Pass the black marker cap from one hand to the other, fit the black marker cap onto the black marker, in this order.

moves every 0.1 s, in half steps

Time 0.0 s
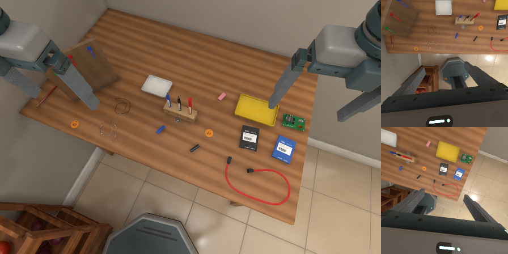C566 R562589297500600500598500478128e595535220 L434588304500600500598500478128e350535299

R497498498 L498498499
R502498497502500501500 L507508497500502500500
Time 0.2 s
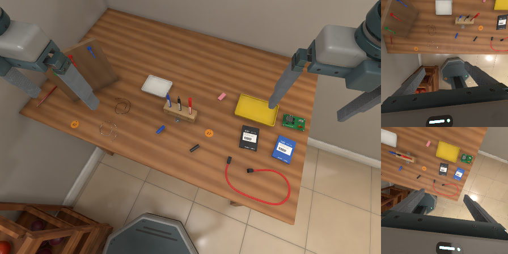C566 R562589297500600500598500478128e595535220 L434588304500600500598500478128e350535299

R508498496502502504490 L518520498500506500500
R518498495504504508500 L535544497500512500500
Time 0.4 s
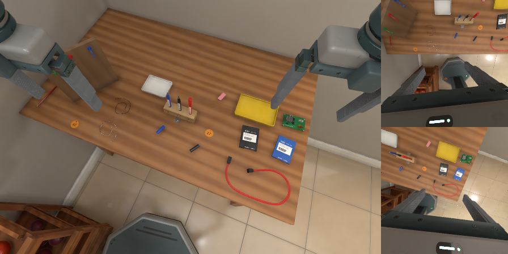C566 R562589297499600500597501478118e595536219 L436590304500600500597500476128e352535299

R524500492505506511482 L554564497500516500492
R532506492506506513500 L570582498500520500500
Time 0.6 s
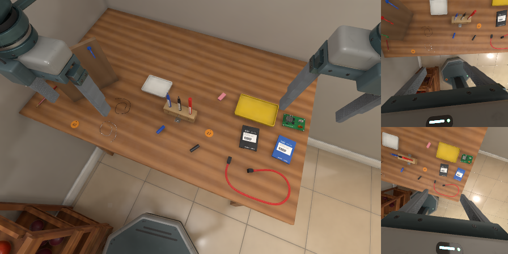C566 R565589297496600502597505476105e597537217 L441595304500600500596500472120e355538301

R537512491509508515487 L580592498501524498487e578548534
R534522491510510518500 L586598497501526498500e583552533
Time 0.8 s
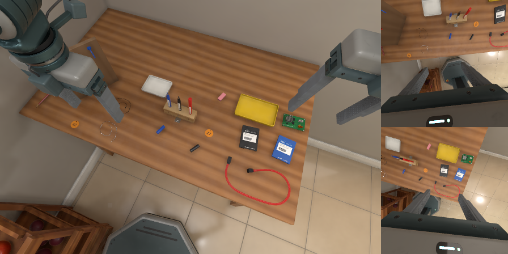C566 R568590296491599504596510474092e599539214 L448603304500600500594500465107e361542304

R528534490511512519487 L587602495501526498487e586556530
R512546493512512522500 L587604495501526498500e590564528
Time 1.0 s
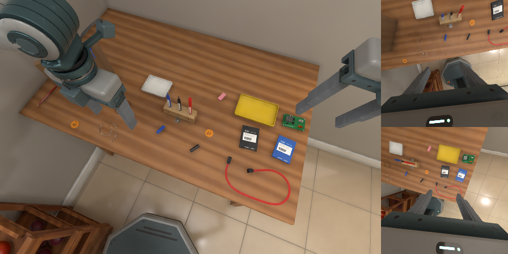C566 R570593295485599508594516471079e601542210 L455612304499600500591500458094e369546307

R494552498512512522487 L583604497501526498487e586564523
R476554504512512522500 L583604497501526498500
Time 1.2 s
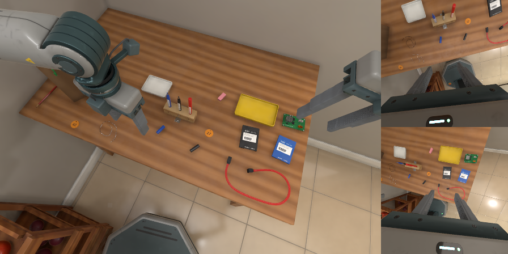C566 R570598295479597512592524469066e603547206 L462621304499600500587500451081e376551309

R464552507512512522486 L582604499501526498487
R457550508513512523500 L582606499501526498500
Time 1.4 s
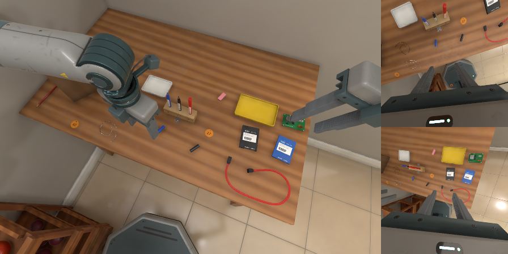C566 R567603296474595516589530466052e605550204 L470630304499600500583500445068e383556310

R453548510513512523487 L582606499501526498487
R453544510513512523500 L580608498501526498500
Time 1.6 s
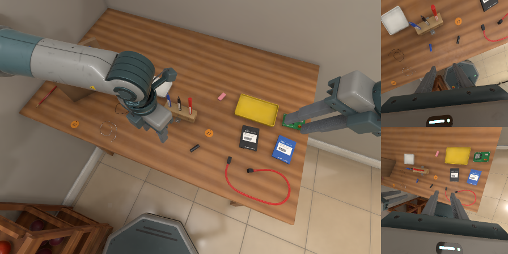C566 R564607297468593520586537464039e606553202 L477639304499600500579500439055e391562311

R452540511512510522495 L580608498501526498487
R453536510511510519500 L578610498501526498500
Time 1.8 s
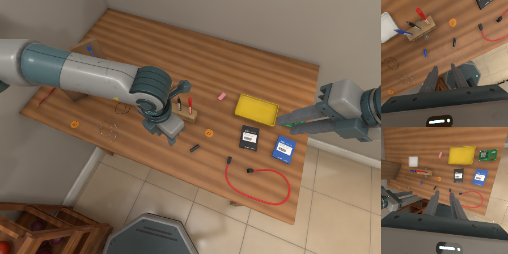C566 R560610298463590525582544463034e607556200 L484648304499600499574500433042e398568311

R455532511510510518500 L575610499501526498492
R460526510511508517500e504516491 L570610498501526498500
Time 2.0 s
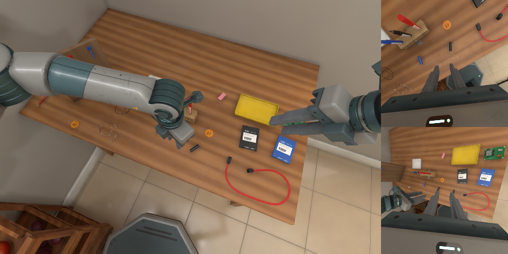C566 R556613299460587528579549462034e607558199 L490658303499600499569500427034e405575309

R464522507509508515500 L563606498501524498500
R470518506508506513500 L553598499501520498500
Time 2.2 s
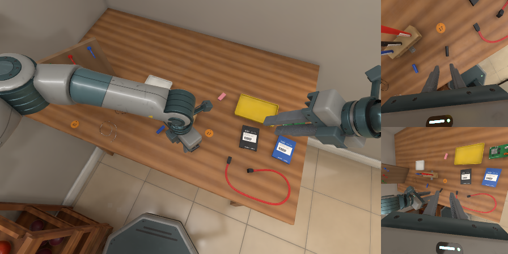C566 R554615300456584531576553462034e608559198 L496667303499600499563500423034e411581308

R473516504505506511500 L542584499502516497500
R478512505504504508500 L527568499
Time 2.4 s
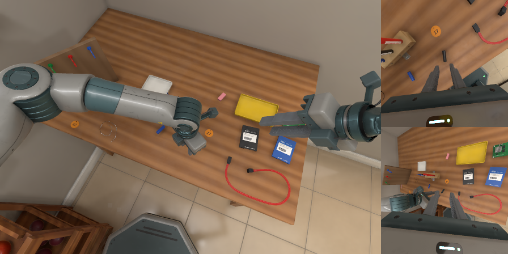C566 R552617301454583533573556462034e608560197 L499674303499600499560500420034e416586306

R483508503503504507500 L514550500
R487504501 L507530500
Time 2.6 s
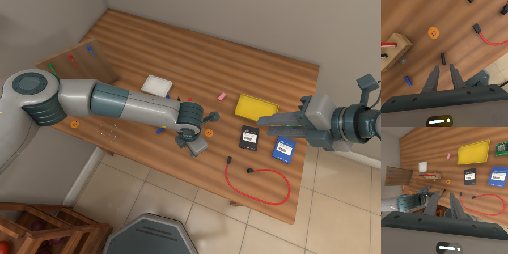C566 R550618301453581534572558461034e608561197 L500678303500600500559500419034e418589305

R491500499 L500516500
R494498498502500501500
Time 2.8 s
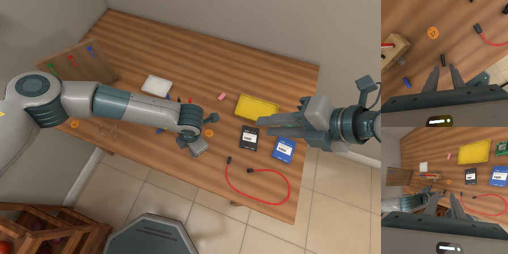C566 R550618301453581535572558461034e608561197 L501680303500600500559500419034e418590304

hold
hold
hold
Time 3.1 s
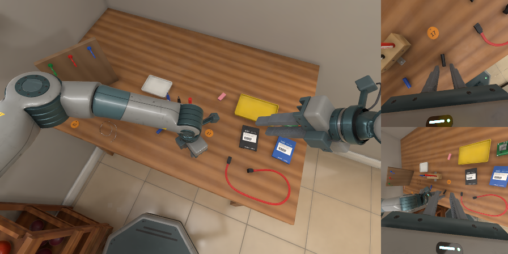C566 R550618301453581535571559462034e608562197 L501680303500600500559500419034e418590304

hold
L498496499
R495496497 L497494498
hold
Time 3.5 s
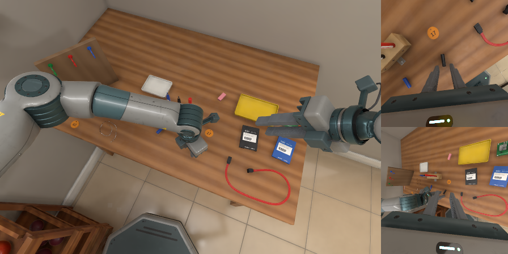C566 R550618301453581535571558461034e608562197 L501680303500600500559500419034e418590305

hold
hold
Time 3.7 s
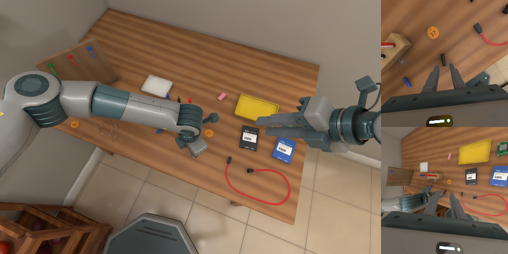C566 R550618301453581535571558461034e608561197 L500679303500600500559500419034e418590305

L498500499500500500497
L498510499500500500496
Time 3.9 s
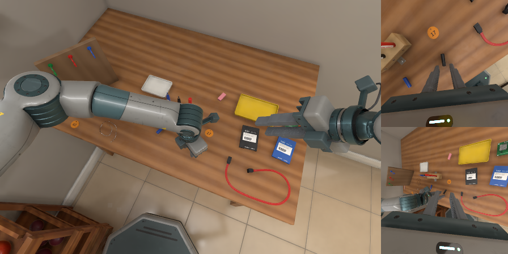C566 R550618301453581535571558461034e608561197 L500679303500600500559500419031e418590305

L500520500
L499526502500500500497
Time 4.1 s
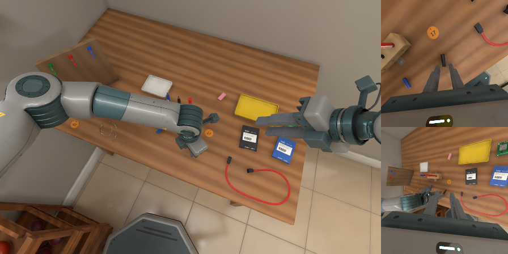C566 R550618301453581535571558461034e608561197 L501681303500600500559500419030e418591304

L497524501
L498514499500500500497
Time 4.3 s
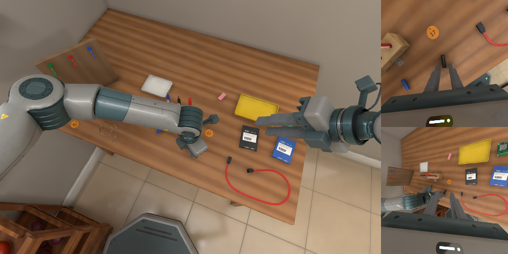C566 R550618301453581535571558461034e608561197 L501683304500600500559500419027e418592304

hold
hold
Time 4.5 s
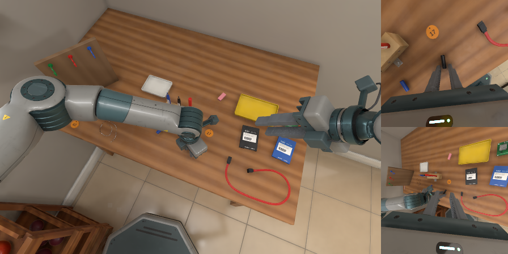C566 R550618301453581535571558461034e608561197 L501684304500600500559500419024e419593304

L498498499500500500497
hold
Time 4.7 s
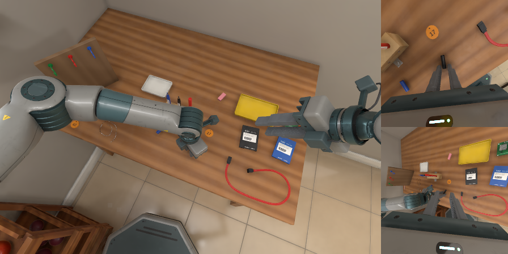C566 R550618301453581535571558461034e608561197 L501684304500600500559500419021e419593304

L497498498500500500497
hold
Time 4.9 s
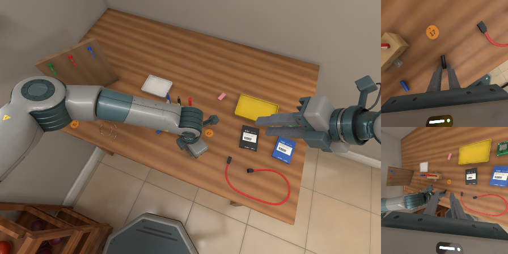C566 R550618301453581535571558461034e608561197 L501684304500600500559500419018e419593304

L497498498500500500497
L498498499
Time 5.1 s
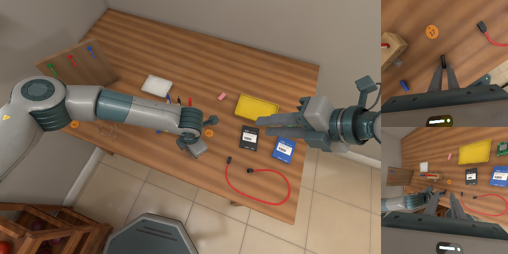C566 R550618301453581535571558461034e608561197 L501684304500600500559500419015e419593304

L498498499500500500497
hold
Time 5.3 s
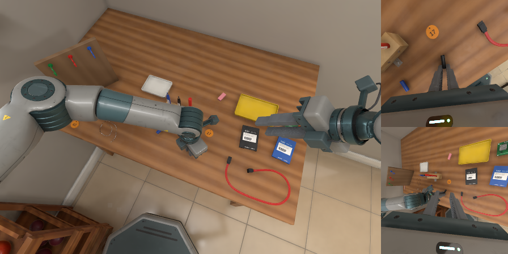C566 R550618301453581535571558461034e608561197 L501684304500600500559500419012e419593304

L498498499500500500497
hold
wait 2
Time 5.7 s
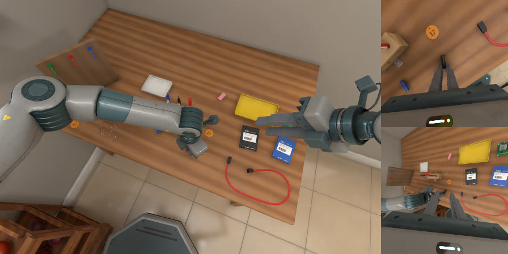C566 R550618301453581535571558461034e608561197 L501684304500600500559500419012e419593304

R484504502502502504500 L498482499500500500494
R467510507507506512500 L497464501500500500494
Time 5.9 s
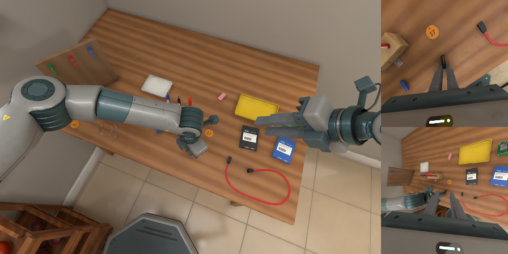C566 R549618302452580536571559461034e608562197 L501683304500600499559500419012e419593304

R444522513511510519500 L497436508497500498494
R426530518516514527500 L495418516492498495500
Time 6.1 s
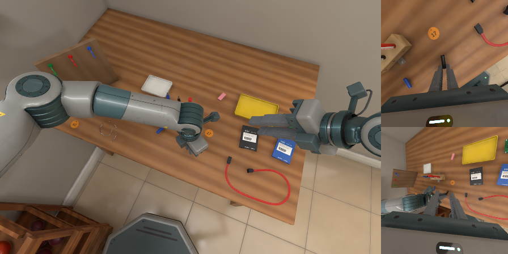C566 R544620303449576540566565461034e608563196 L501678304500600499559499419012e418590304

R411538523519518534500 L492400526485494490500
R400540528521520538500e497538515 L492390533479492489500
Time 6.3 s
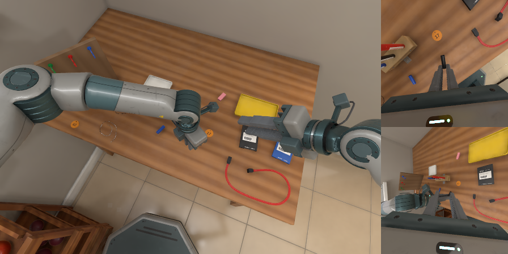C566 R537624305444569546557573462034e608566196 L500670307503600494560494420012e415587306

R397542533521520540500e496538524 L492386538477490487500
R398540536521520540500 L493386543475492486500
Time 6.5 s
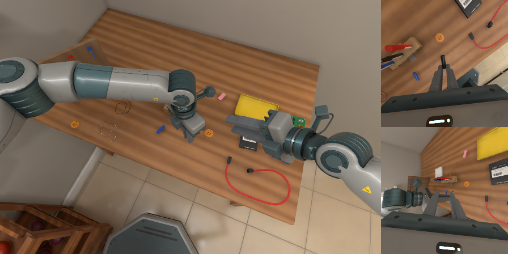C566 R528627308439559553546581463034e608569198 L500660310507599488562486423012e412583307

R404540537521520538500 L493394543477492487500
R410534539519520536500e482522567 L493402543479492489500e489482505
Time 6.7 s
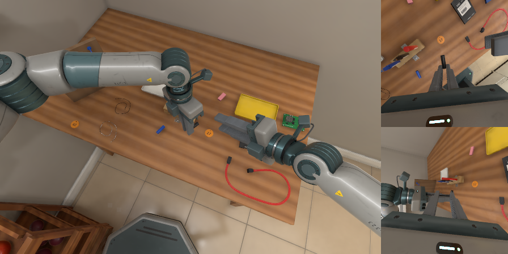C566 R521631312437549560535587466034e607572201 L499651314511598481563479425012e409580308

R421526537517516533500e477492586 L493418536482494491500e491474503
R433520533516512527500e475484586 L492434531486494493500
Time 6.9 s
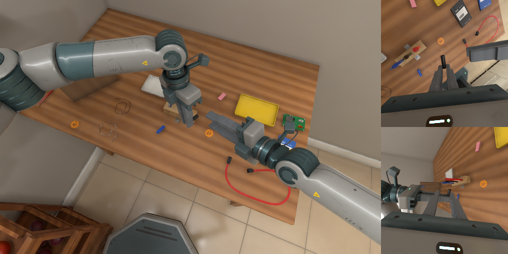C566 R515634315436540565525592468034e606572207 L499645317514596476564473428012e408578309

R452512526511510519500 L493450522490496493500
R468508520508508513500 L495464516493498496500
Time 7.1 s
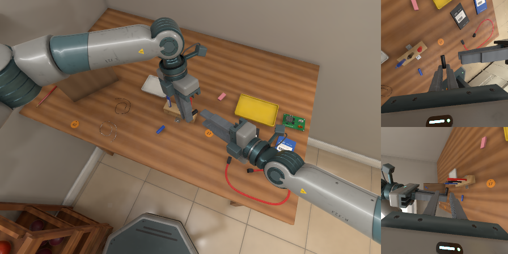C566 R511635317435534568519594471034e604570214 L499641319516595474564470430012e407576309

R483502511504506508500 L496478507
R491502503
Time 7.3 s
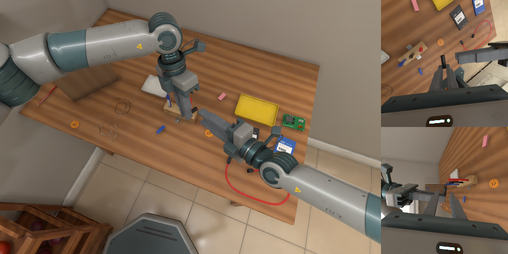C566 R510635318436532569517595472034e603571217 L498639320516595473564469430012e407575309

hold
L499498497
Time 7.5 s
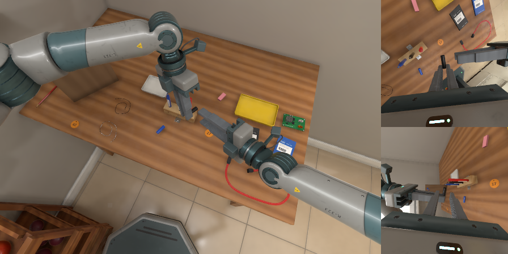C566 R510635318436532570516595472034e603571217 L499639320516595473564469430012e407575309

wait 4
R495496497
hold
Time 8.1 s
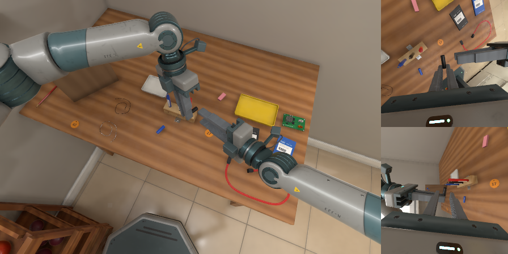C566 R510635318436532570516595472034e603571217 L499639320516595473564469430012e407575309

hold
R494496498
hold
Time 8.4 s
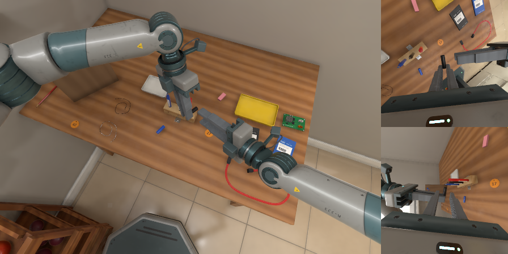C566 R510635318436532570516595472034e603571217 L499639320516595473564469430012e407575309

hold
hold
R486504507
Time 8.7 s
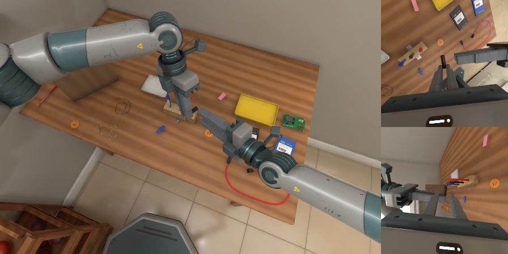C566 R509635319436532570516595472034e602570217 L499639320516595473564469430012e407575309

R476510518
R466516530501500498500
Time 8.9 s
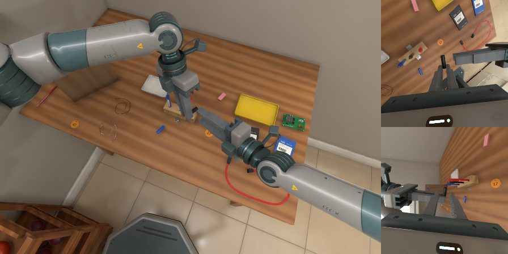C566 R508636320436532570516595472034e602570220 L499639320516595473564469430012e407575309

R463518535
R466514530
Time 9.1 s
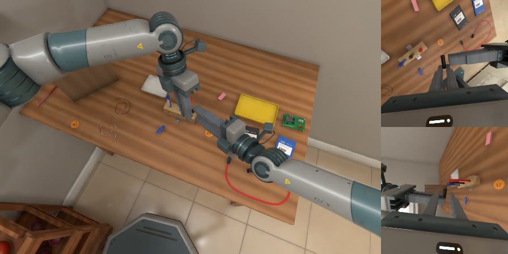C566 R505638323436532570517595472034e599570225 L499639320516595473564469430012e407575309

R474510521
R485504512e490510519
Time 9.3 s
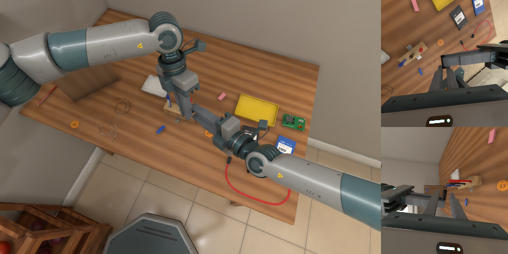C566 R503639325436532570517595472034e597570228 L499639320516595473564469430012e407575309

Re493512510
R496498499
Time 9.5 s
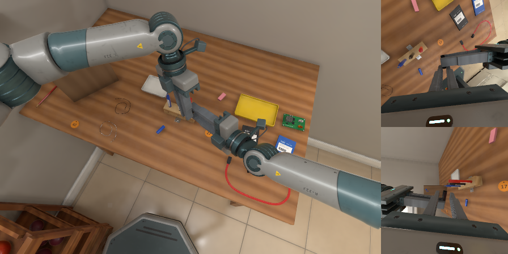C566 R502639326436532570517595472034e597571229 L499639320516595473564469430012e407575309

R497496498500502500466
hold
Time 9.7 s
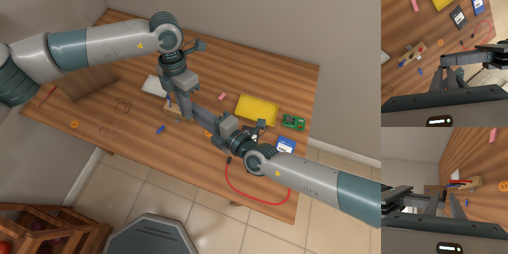C566 R503639326436532570517595472019e597571229 L499639320516595473564469430012e407575309

hold
hold
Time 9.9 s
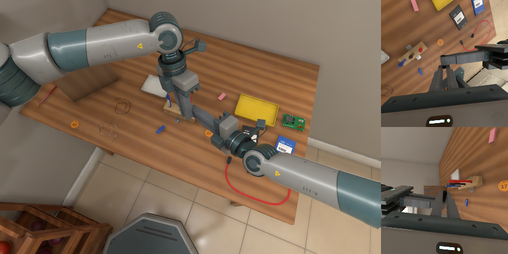C566 R502639326436532570516595472012e597571229 L499639320516595473564469430012e407575309

L498498499500498500500
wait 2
L497498498500498500522
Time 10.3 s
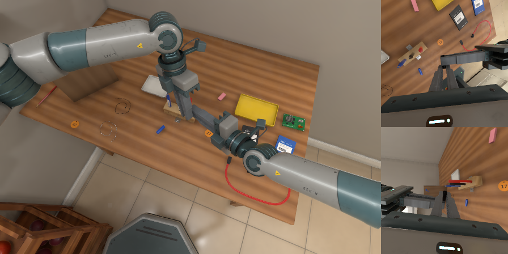C566 R502639326436532570516595472012e597571229 L499639320516595473564469430012e407575309

hold
hold
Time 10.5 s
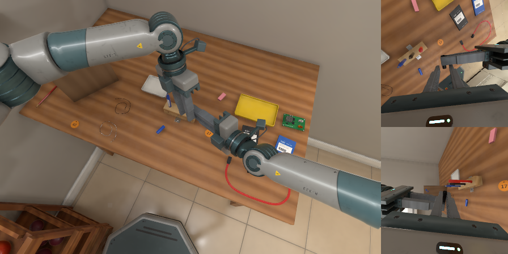C566 R502639326436532570516595472012e597571229 L499639320516595473564469430034e407575309

L497498498500500500500
L497496501
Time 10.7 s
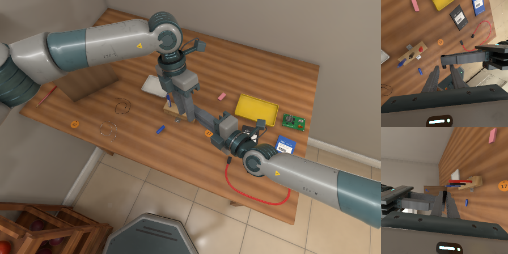C566 R502639326436532570516595472012e597570230 L498639320516595473564469430034e407575309

L495482504
L493464507
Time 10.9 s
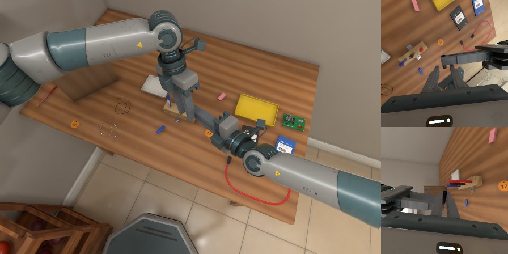C566 R502639326436532570516595472012e597570230 L498638321516595472564469430034e407575309

R496492499499502504500 L488436514
R493486503498506511500 L485414519
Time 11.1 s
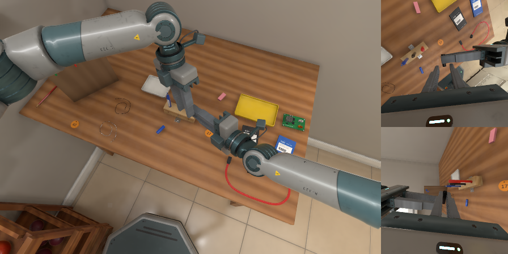C566 R502639326436531571515595472012e597571229 L498633322516595473564469430034e407572309

R490484508497510519500 L483402522
R485484512496516528500 L482400520
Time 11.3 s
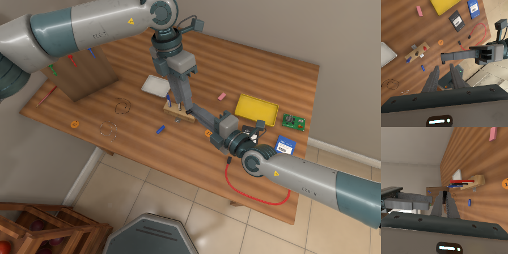C566 R502638327437528572509595470012e597572229 L496625324516595473564469430034e407568309

R483488515494520534500 L485410516
R482490517494522539500 L487422516
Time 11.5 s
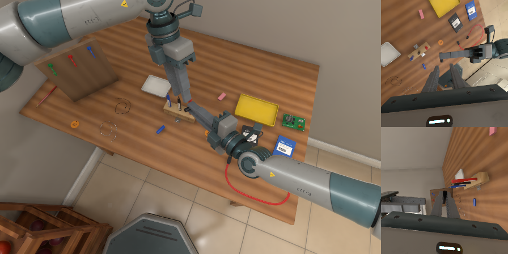C566 R500637328439523575497595468012e596575230 L495617326516595473564469430034e407564309

R482492520494522542500 L489442510
R484492521493524543500 L493458507
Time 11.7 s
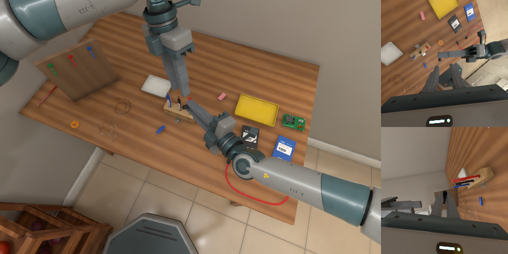C566 R499636330441518579484593467012e596579231 L495612327516595473564469430034e407560309

R484492521493524543500 L494476501
R484494521493524543500
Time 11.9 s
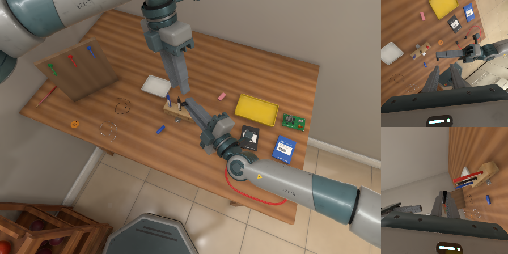C566 R498636332445512582470589466012e594583232 L495610327516595473564469430034e407559309

R484496521493524541500
R484496521493524541500
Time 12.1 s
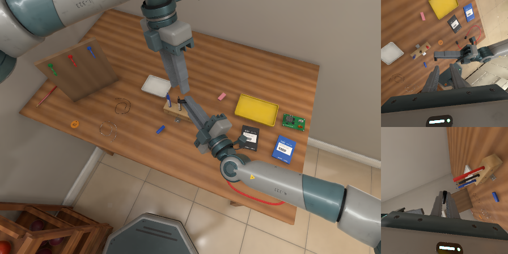C566 R497636334449508586457584467012e593588233 L495610327516595473564469430034e407559309

R487496520493524541500
R485498519494524542500e471550526
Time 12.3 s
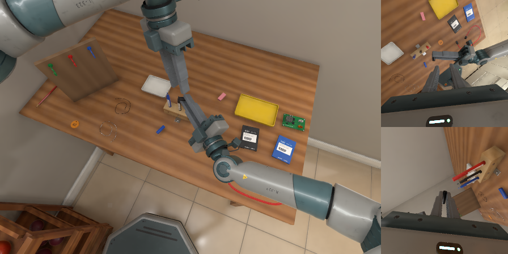C566 R496635336455504589445578468012e591592235 L494610327516595473564469430034e407559309

R487498520493524543500
R485500519493524543500
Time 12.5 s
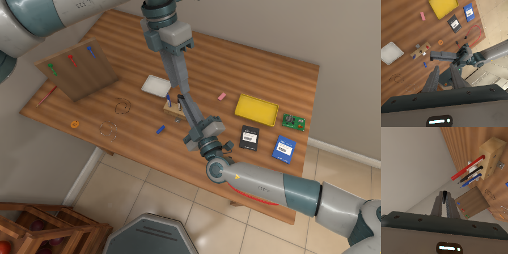C566 R495636338460501592434569471012e588596237 L495610327516595473564469430034e407559308

R487502520491524542500
R488502518493524541500
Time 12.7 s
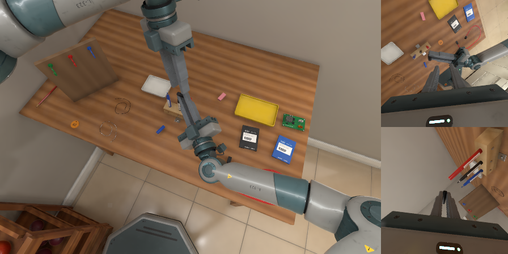C566 R494636340467499594424560474012e585601239 L495610327516595473564469430034e407559308

R488502518493524541500
R488504518493524541500
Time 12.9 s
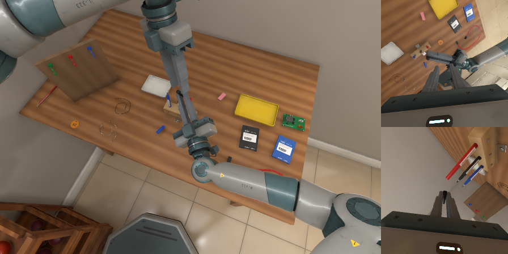C566 R493636341473497596416550478012e582605241 L495610327516595473564469430034e407559308

R486506517494524542500
R487508516494522542500
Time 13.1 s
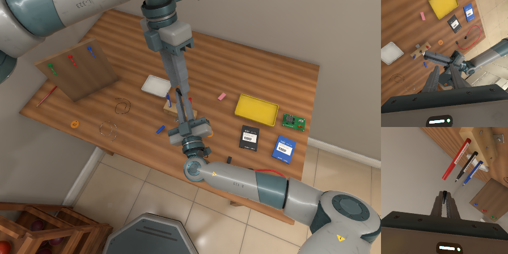C566 R492637343481496598409539483012e579610243 L495610327516595473564469430034e407559308

R489510517494524542500e451550523
R490510515491524542500
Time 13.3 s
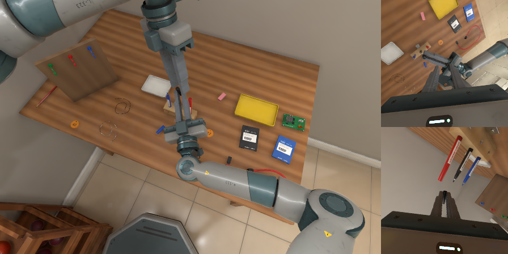C566 R492638344487496599404527489012e575614244 L495610327516595473564469430034e407559308

R490512515493522541500
R492512512492522538500
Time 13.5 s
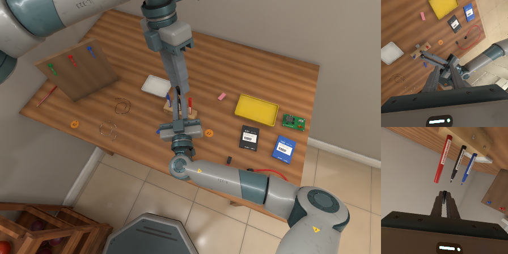C566 R491639346494498600401515495012e571618246 L494610327516595473564469430034e407559308

R492514509494518532500
R493512507495514526500
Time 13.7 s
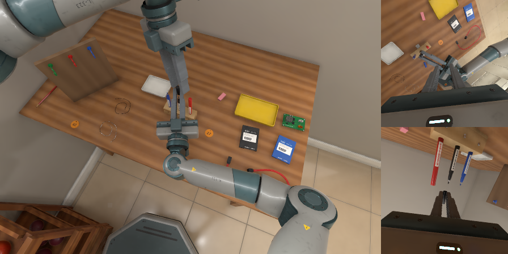C566 R490640347500499600400506500012e567621247 L494610327516595473564469430034e407559308

R494516506498510518500
R495518504
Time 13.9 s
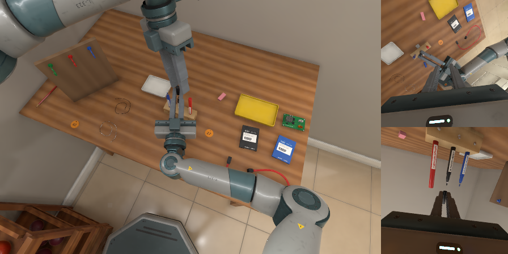C566 R490642347503500600400501503012e565624247 L494610327516595473564469430034e407559308

R496514502 L498498499
hold
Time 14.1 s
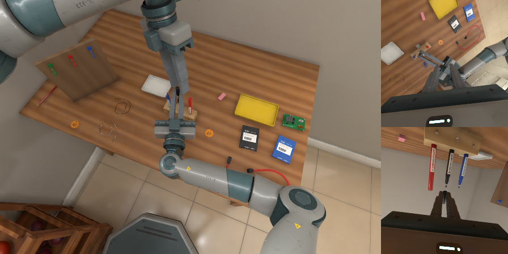C566 R490643348503500600400500503012e564625247 L494610327516595473564469430034e407559308

hold
hold
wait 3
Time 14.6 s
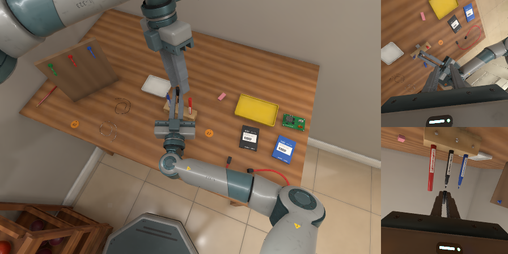C566 R490644348503500600400500503012e564625247 L494610327516595473564469430034e408559308

R501498498
hold
hold
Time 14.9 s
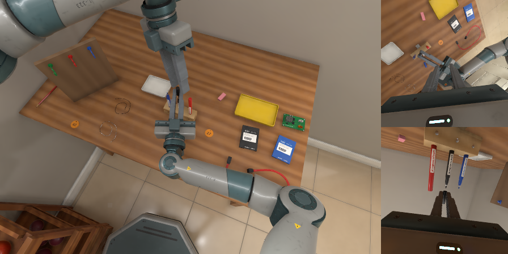C566 R490644348503500600400500503012e564625247 L494610327516595473564469430034e408559308

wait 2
R497502498498500499500
R497508498
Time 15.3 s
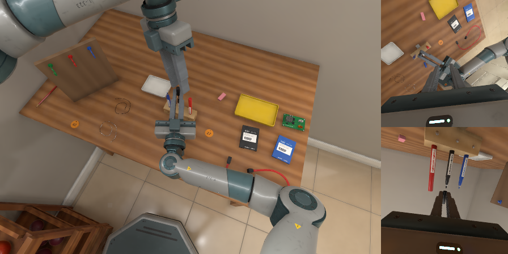C566 R490644348503500600400500503012e564625247 L495610327516595473564469430034e408559308

R497512498
R497514498
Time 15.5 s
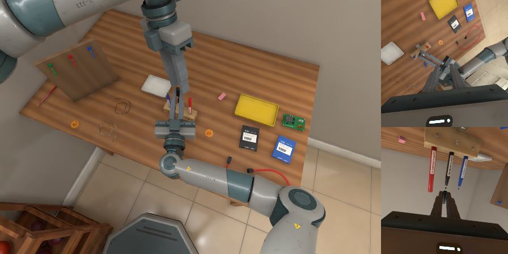C566 R490645348503501600400501503012e564626247 L495610327516595473564469430034e408559308

R497512498
R497512498
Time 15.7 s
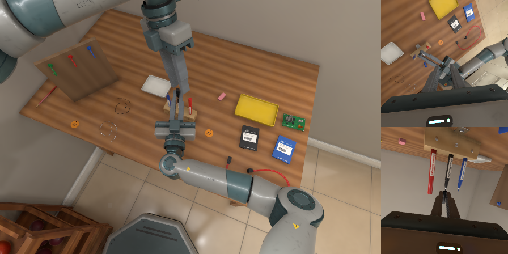C566 R490646348503501600400501503012e563626247 L495610327516595473564469430034e408559308

R499512497
R499512497
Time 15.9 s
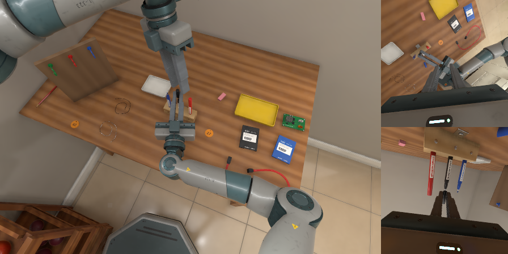C566 R490647348503501600400501503012e563627246 L495610327516595473564469430034e408559308

R499512497
R498512499
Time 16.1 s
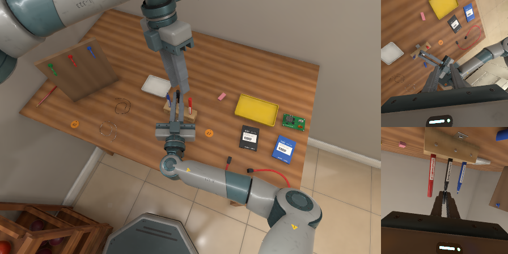C566 R490648348503501600400501503012e563628246 L495610327516595473564469430034e408559308

R498514499
R498514499
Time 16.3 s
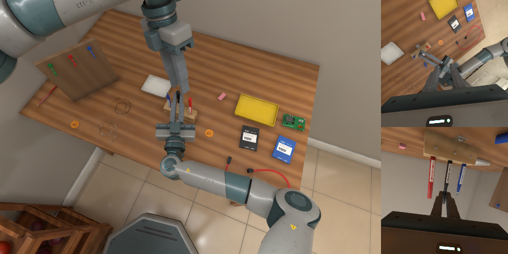C566 R490650348503501600400501503012e562628246 L495610327516595473564469430034e408559308

R498514499
R498512499e495500504
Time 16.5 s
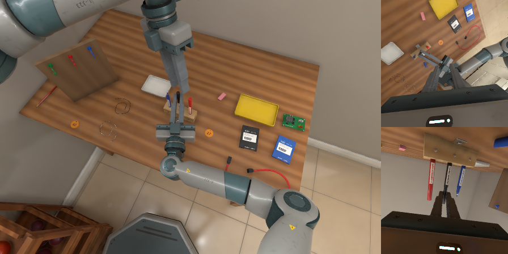C566 R490651348503501600400500503012e562629246 L494610327516595473564469430034e408559308

R498512499
R498514499
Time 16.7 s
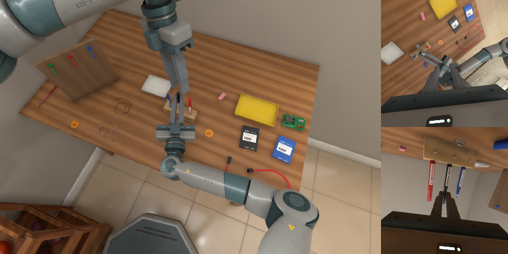C566 R490652348503500600400501503012e562629246 L495610327516595473564469430034e408559308

R498516499497500501500
R498516499
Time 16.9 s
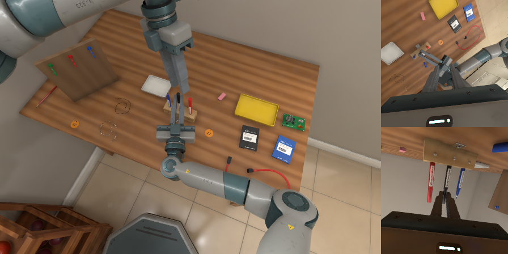C566 R490653348503500600400500503012e562629246 L494610327516595473564469430034e408559308

R498514499
R498516499
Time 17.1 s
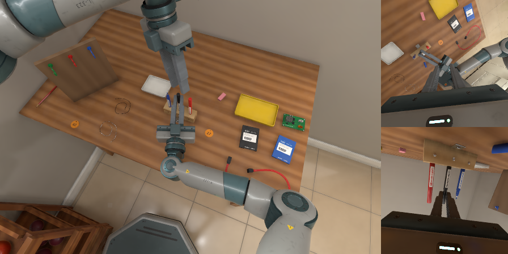C566 R490653348503500600400500503012e561629246 L494610327516595473564469430034e408559308

R498518499
R498520499
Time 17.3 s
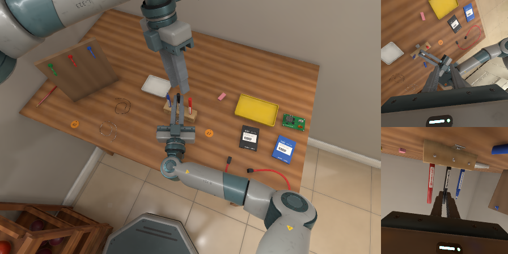C566 R490653348503499600400500503012e561630246 L494610327516595473564469430034e408559308

R498522499
R498518499
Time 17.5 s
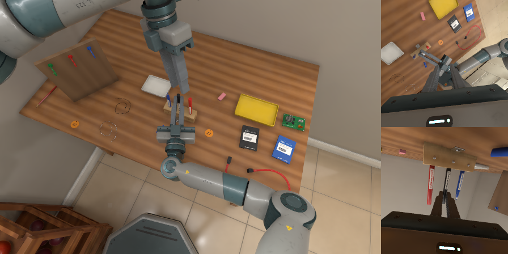C566 R490654348503500600400500503012e561630245 L494610327516595473564469430034e408559308

R498520499
R498500499498500499500
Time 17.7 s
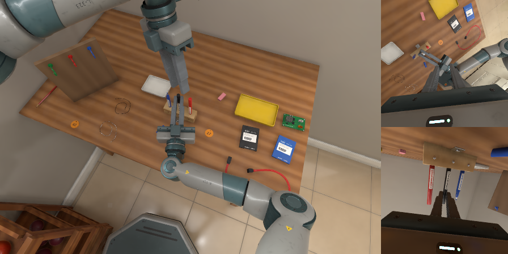C566 R490654348503499600400500503012e561630245 L494610327516595473564469430034e408559308

hold
hold
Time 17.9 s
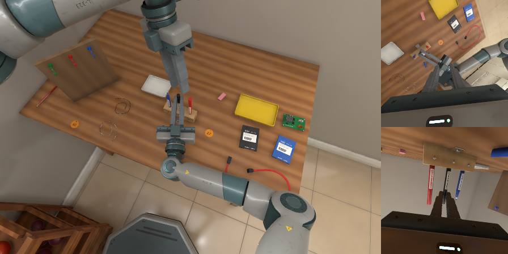C566 R490654348503499600400500503012e561630245 L494610327516595473564469430034e408559308

hold
hold
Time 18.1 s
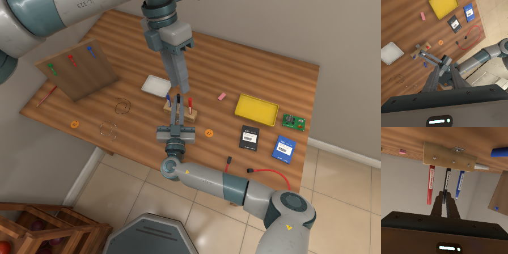C566 R490654348503500600400500503012e561630245 L495611327516595472564469430034e408559308

hold
R498498499497500501500
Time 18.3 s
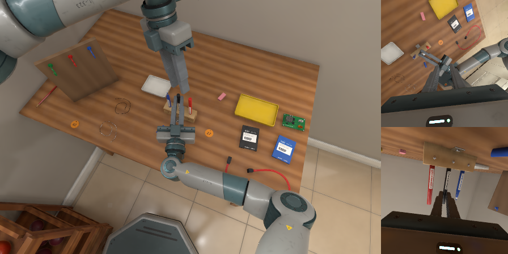C566 R490654348503500600400500503012e561630245 L494610327516595473564469430034e408559308

R498496499
hold
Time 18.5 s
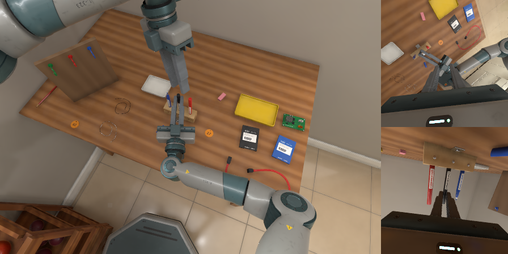C566 R490654348503501600400500503012e561630245 L495610327516595473564469430034e408559308

hold
hold
hold
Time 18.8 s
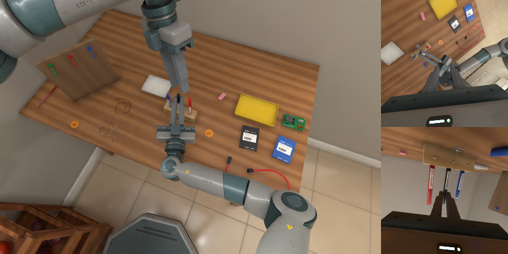C566 R490654348503501600400500503012e561630245 L495610327516595473564469430034e408559308

R498500499
R498504499
hold
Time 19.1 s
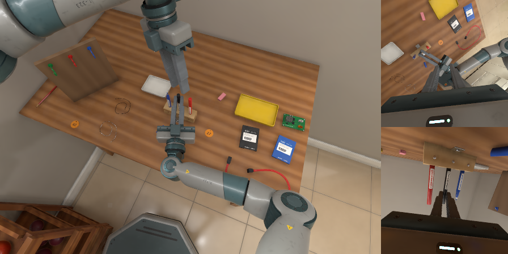C566 R490654348503501600400500503012e561630245 L495610327516595473564469430034e408559308

R498504499500500500514
hold
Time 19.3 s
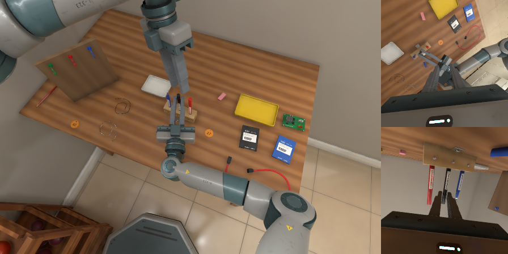C566 R490655348503501600400500503026e561630245 L494610327516595473564469430034e408559308

hold
hold
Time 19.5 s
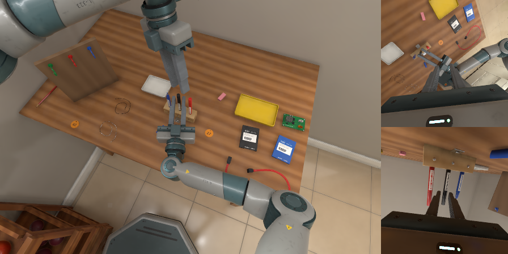C566 R490655348503501600400500503026e561630245 L495611327516595472564469430034e408559308

R499496494
R499488480
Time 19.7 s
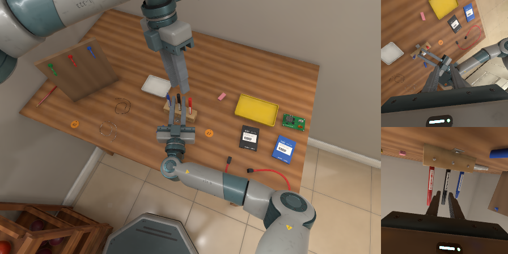C566 R490655347503501600400500503026e561630245 L495610327516595473564469430034e408559308

R498478463
R496454447
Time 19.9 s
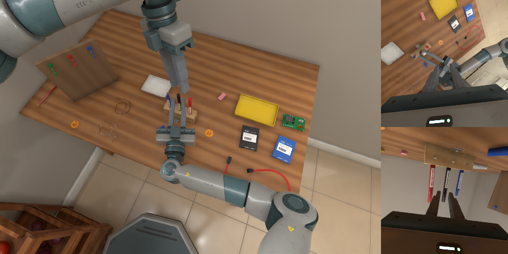C566 R490653344503501600400500503026e562630244 L494610327516595473564469430034e408559308

R496432440
R495418449e526472500
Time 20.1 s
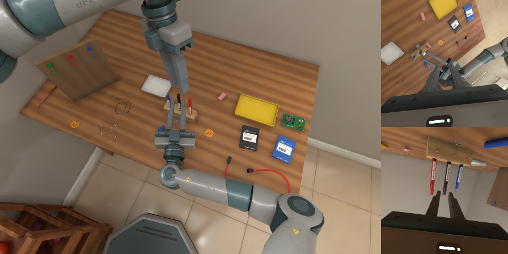C566 R490647339503501600400500503026e564629243 L495610327516595473564469430034e408559308

R497420460
R498434477
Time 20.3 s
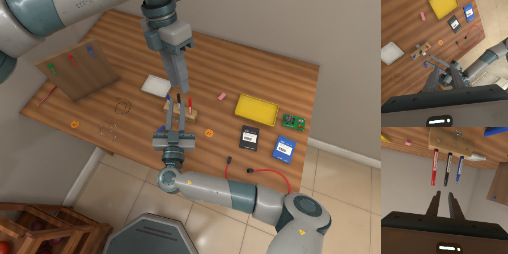C566 R490641336503501600400500503026e567627243 L495610327516595473564469430034e408559308

R498454484
R498472492
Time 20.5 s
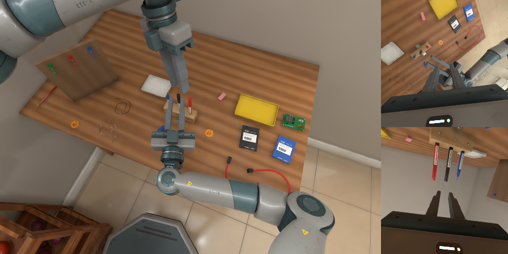C566 R489637335503501600400500503026e568625244 L494610327516595473564469430034e408559308

hold
R498494499
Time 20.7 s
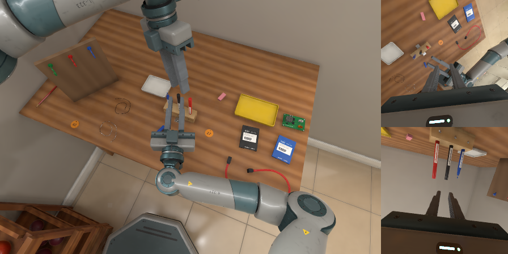C566 R490636335503501600400500503026e568625244 L495610327516595473564469430034e408559308

hold
hold
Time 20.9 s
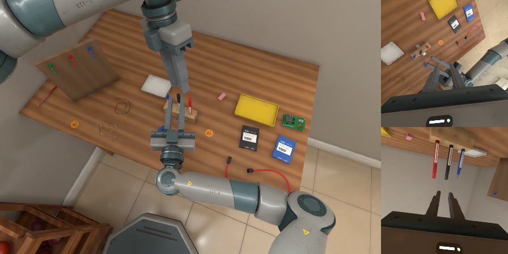C566 R490636335503501600400500503026e568625244 L495610327516595473564469430034e408559308

hold
hold
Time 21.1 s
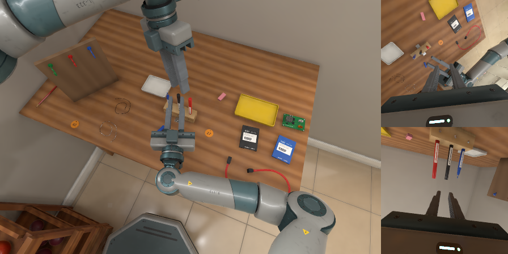C566 R490636335503501600400500503026e568625244 L495610327516595473564469430034e408559308

hold
hold
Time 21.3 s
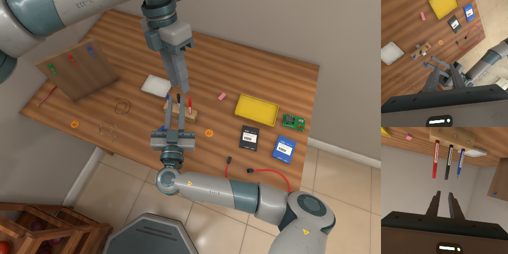C566 R490636335503501600400500503026e568625244 L495610327516595473564469430034e408559308

done
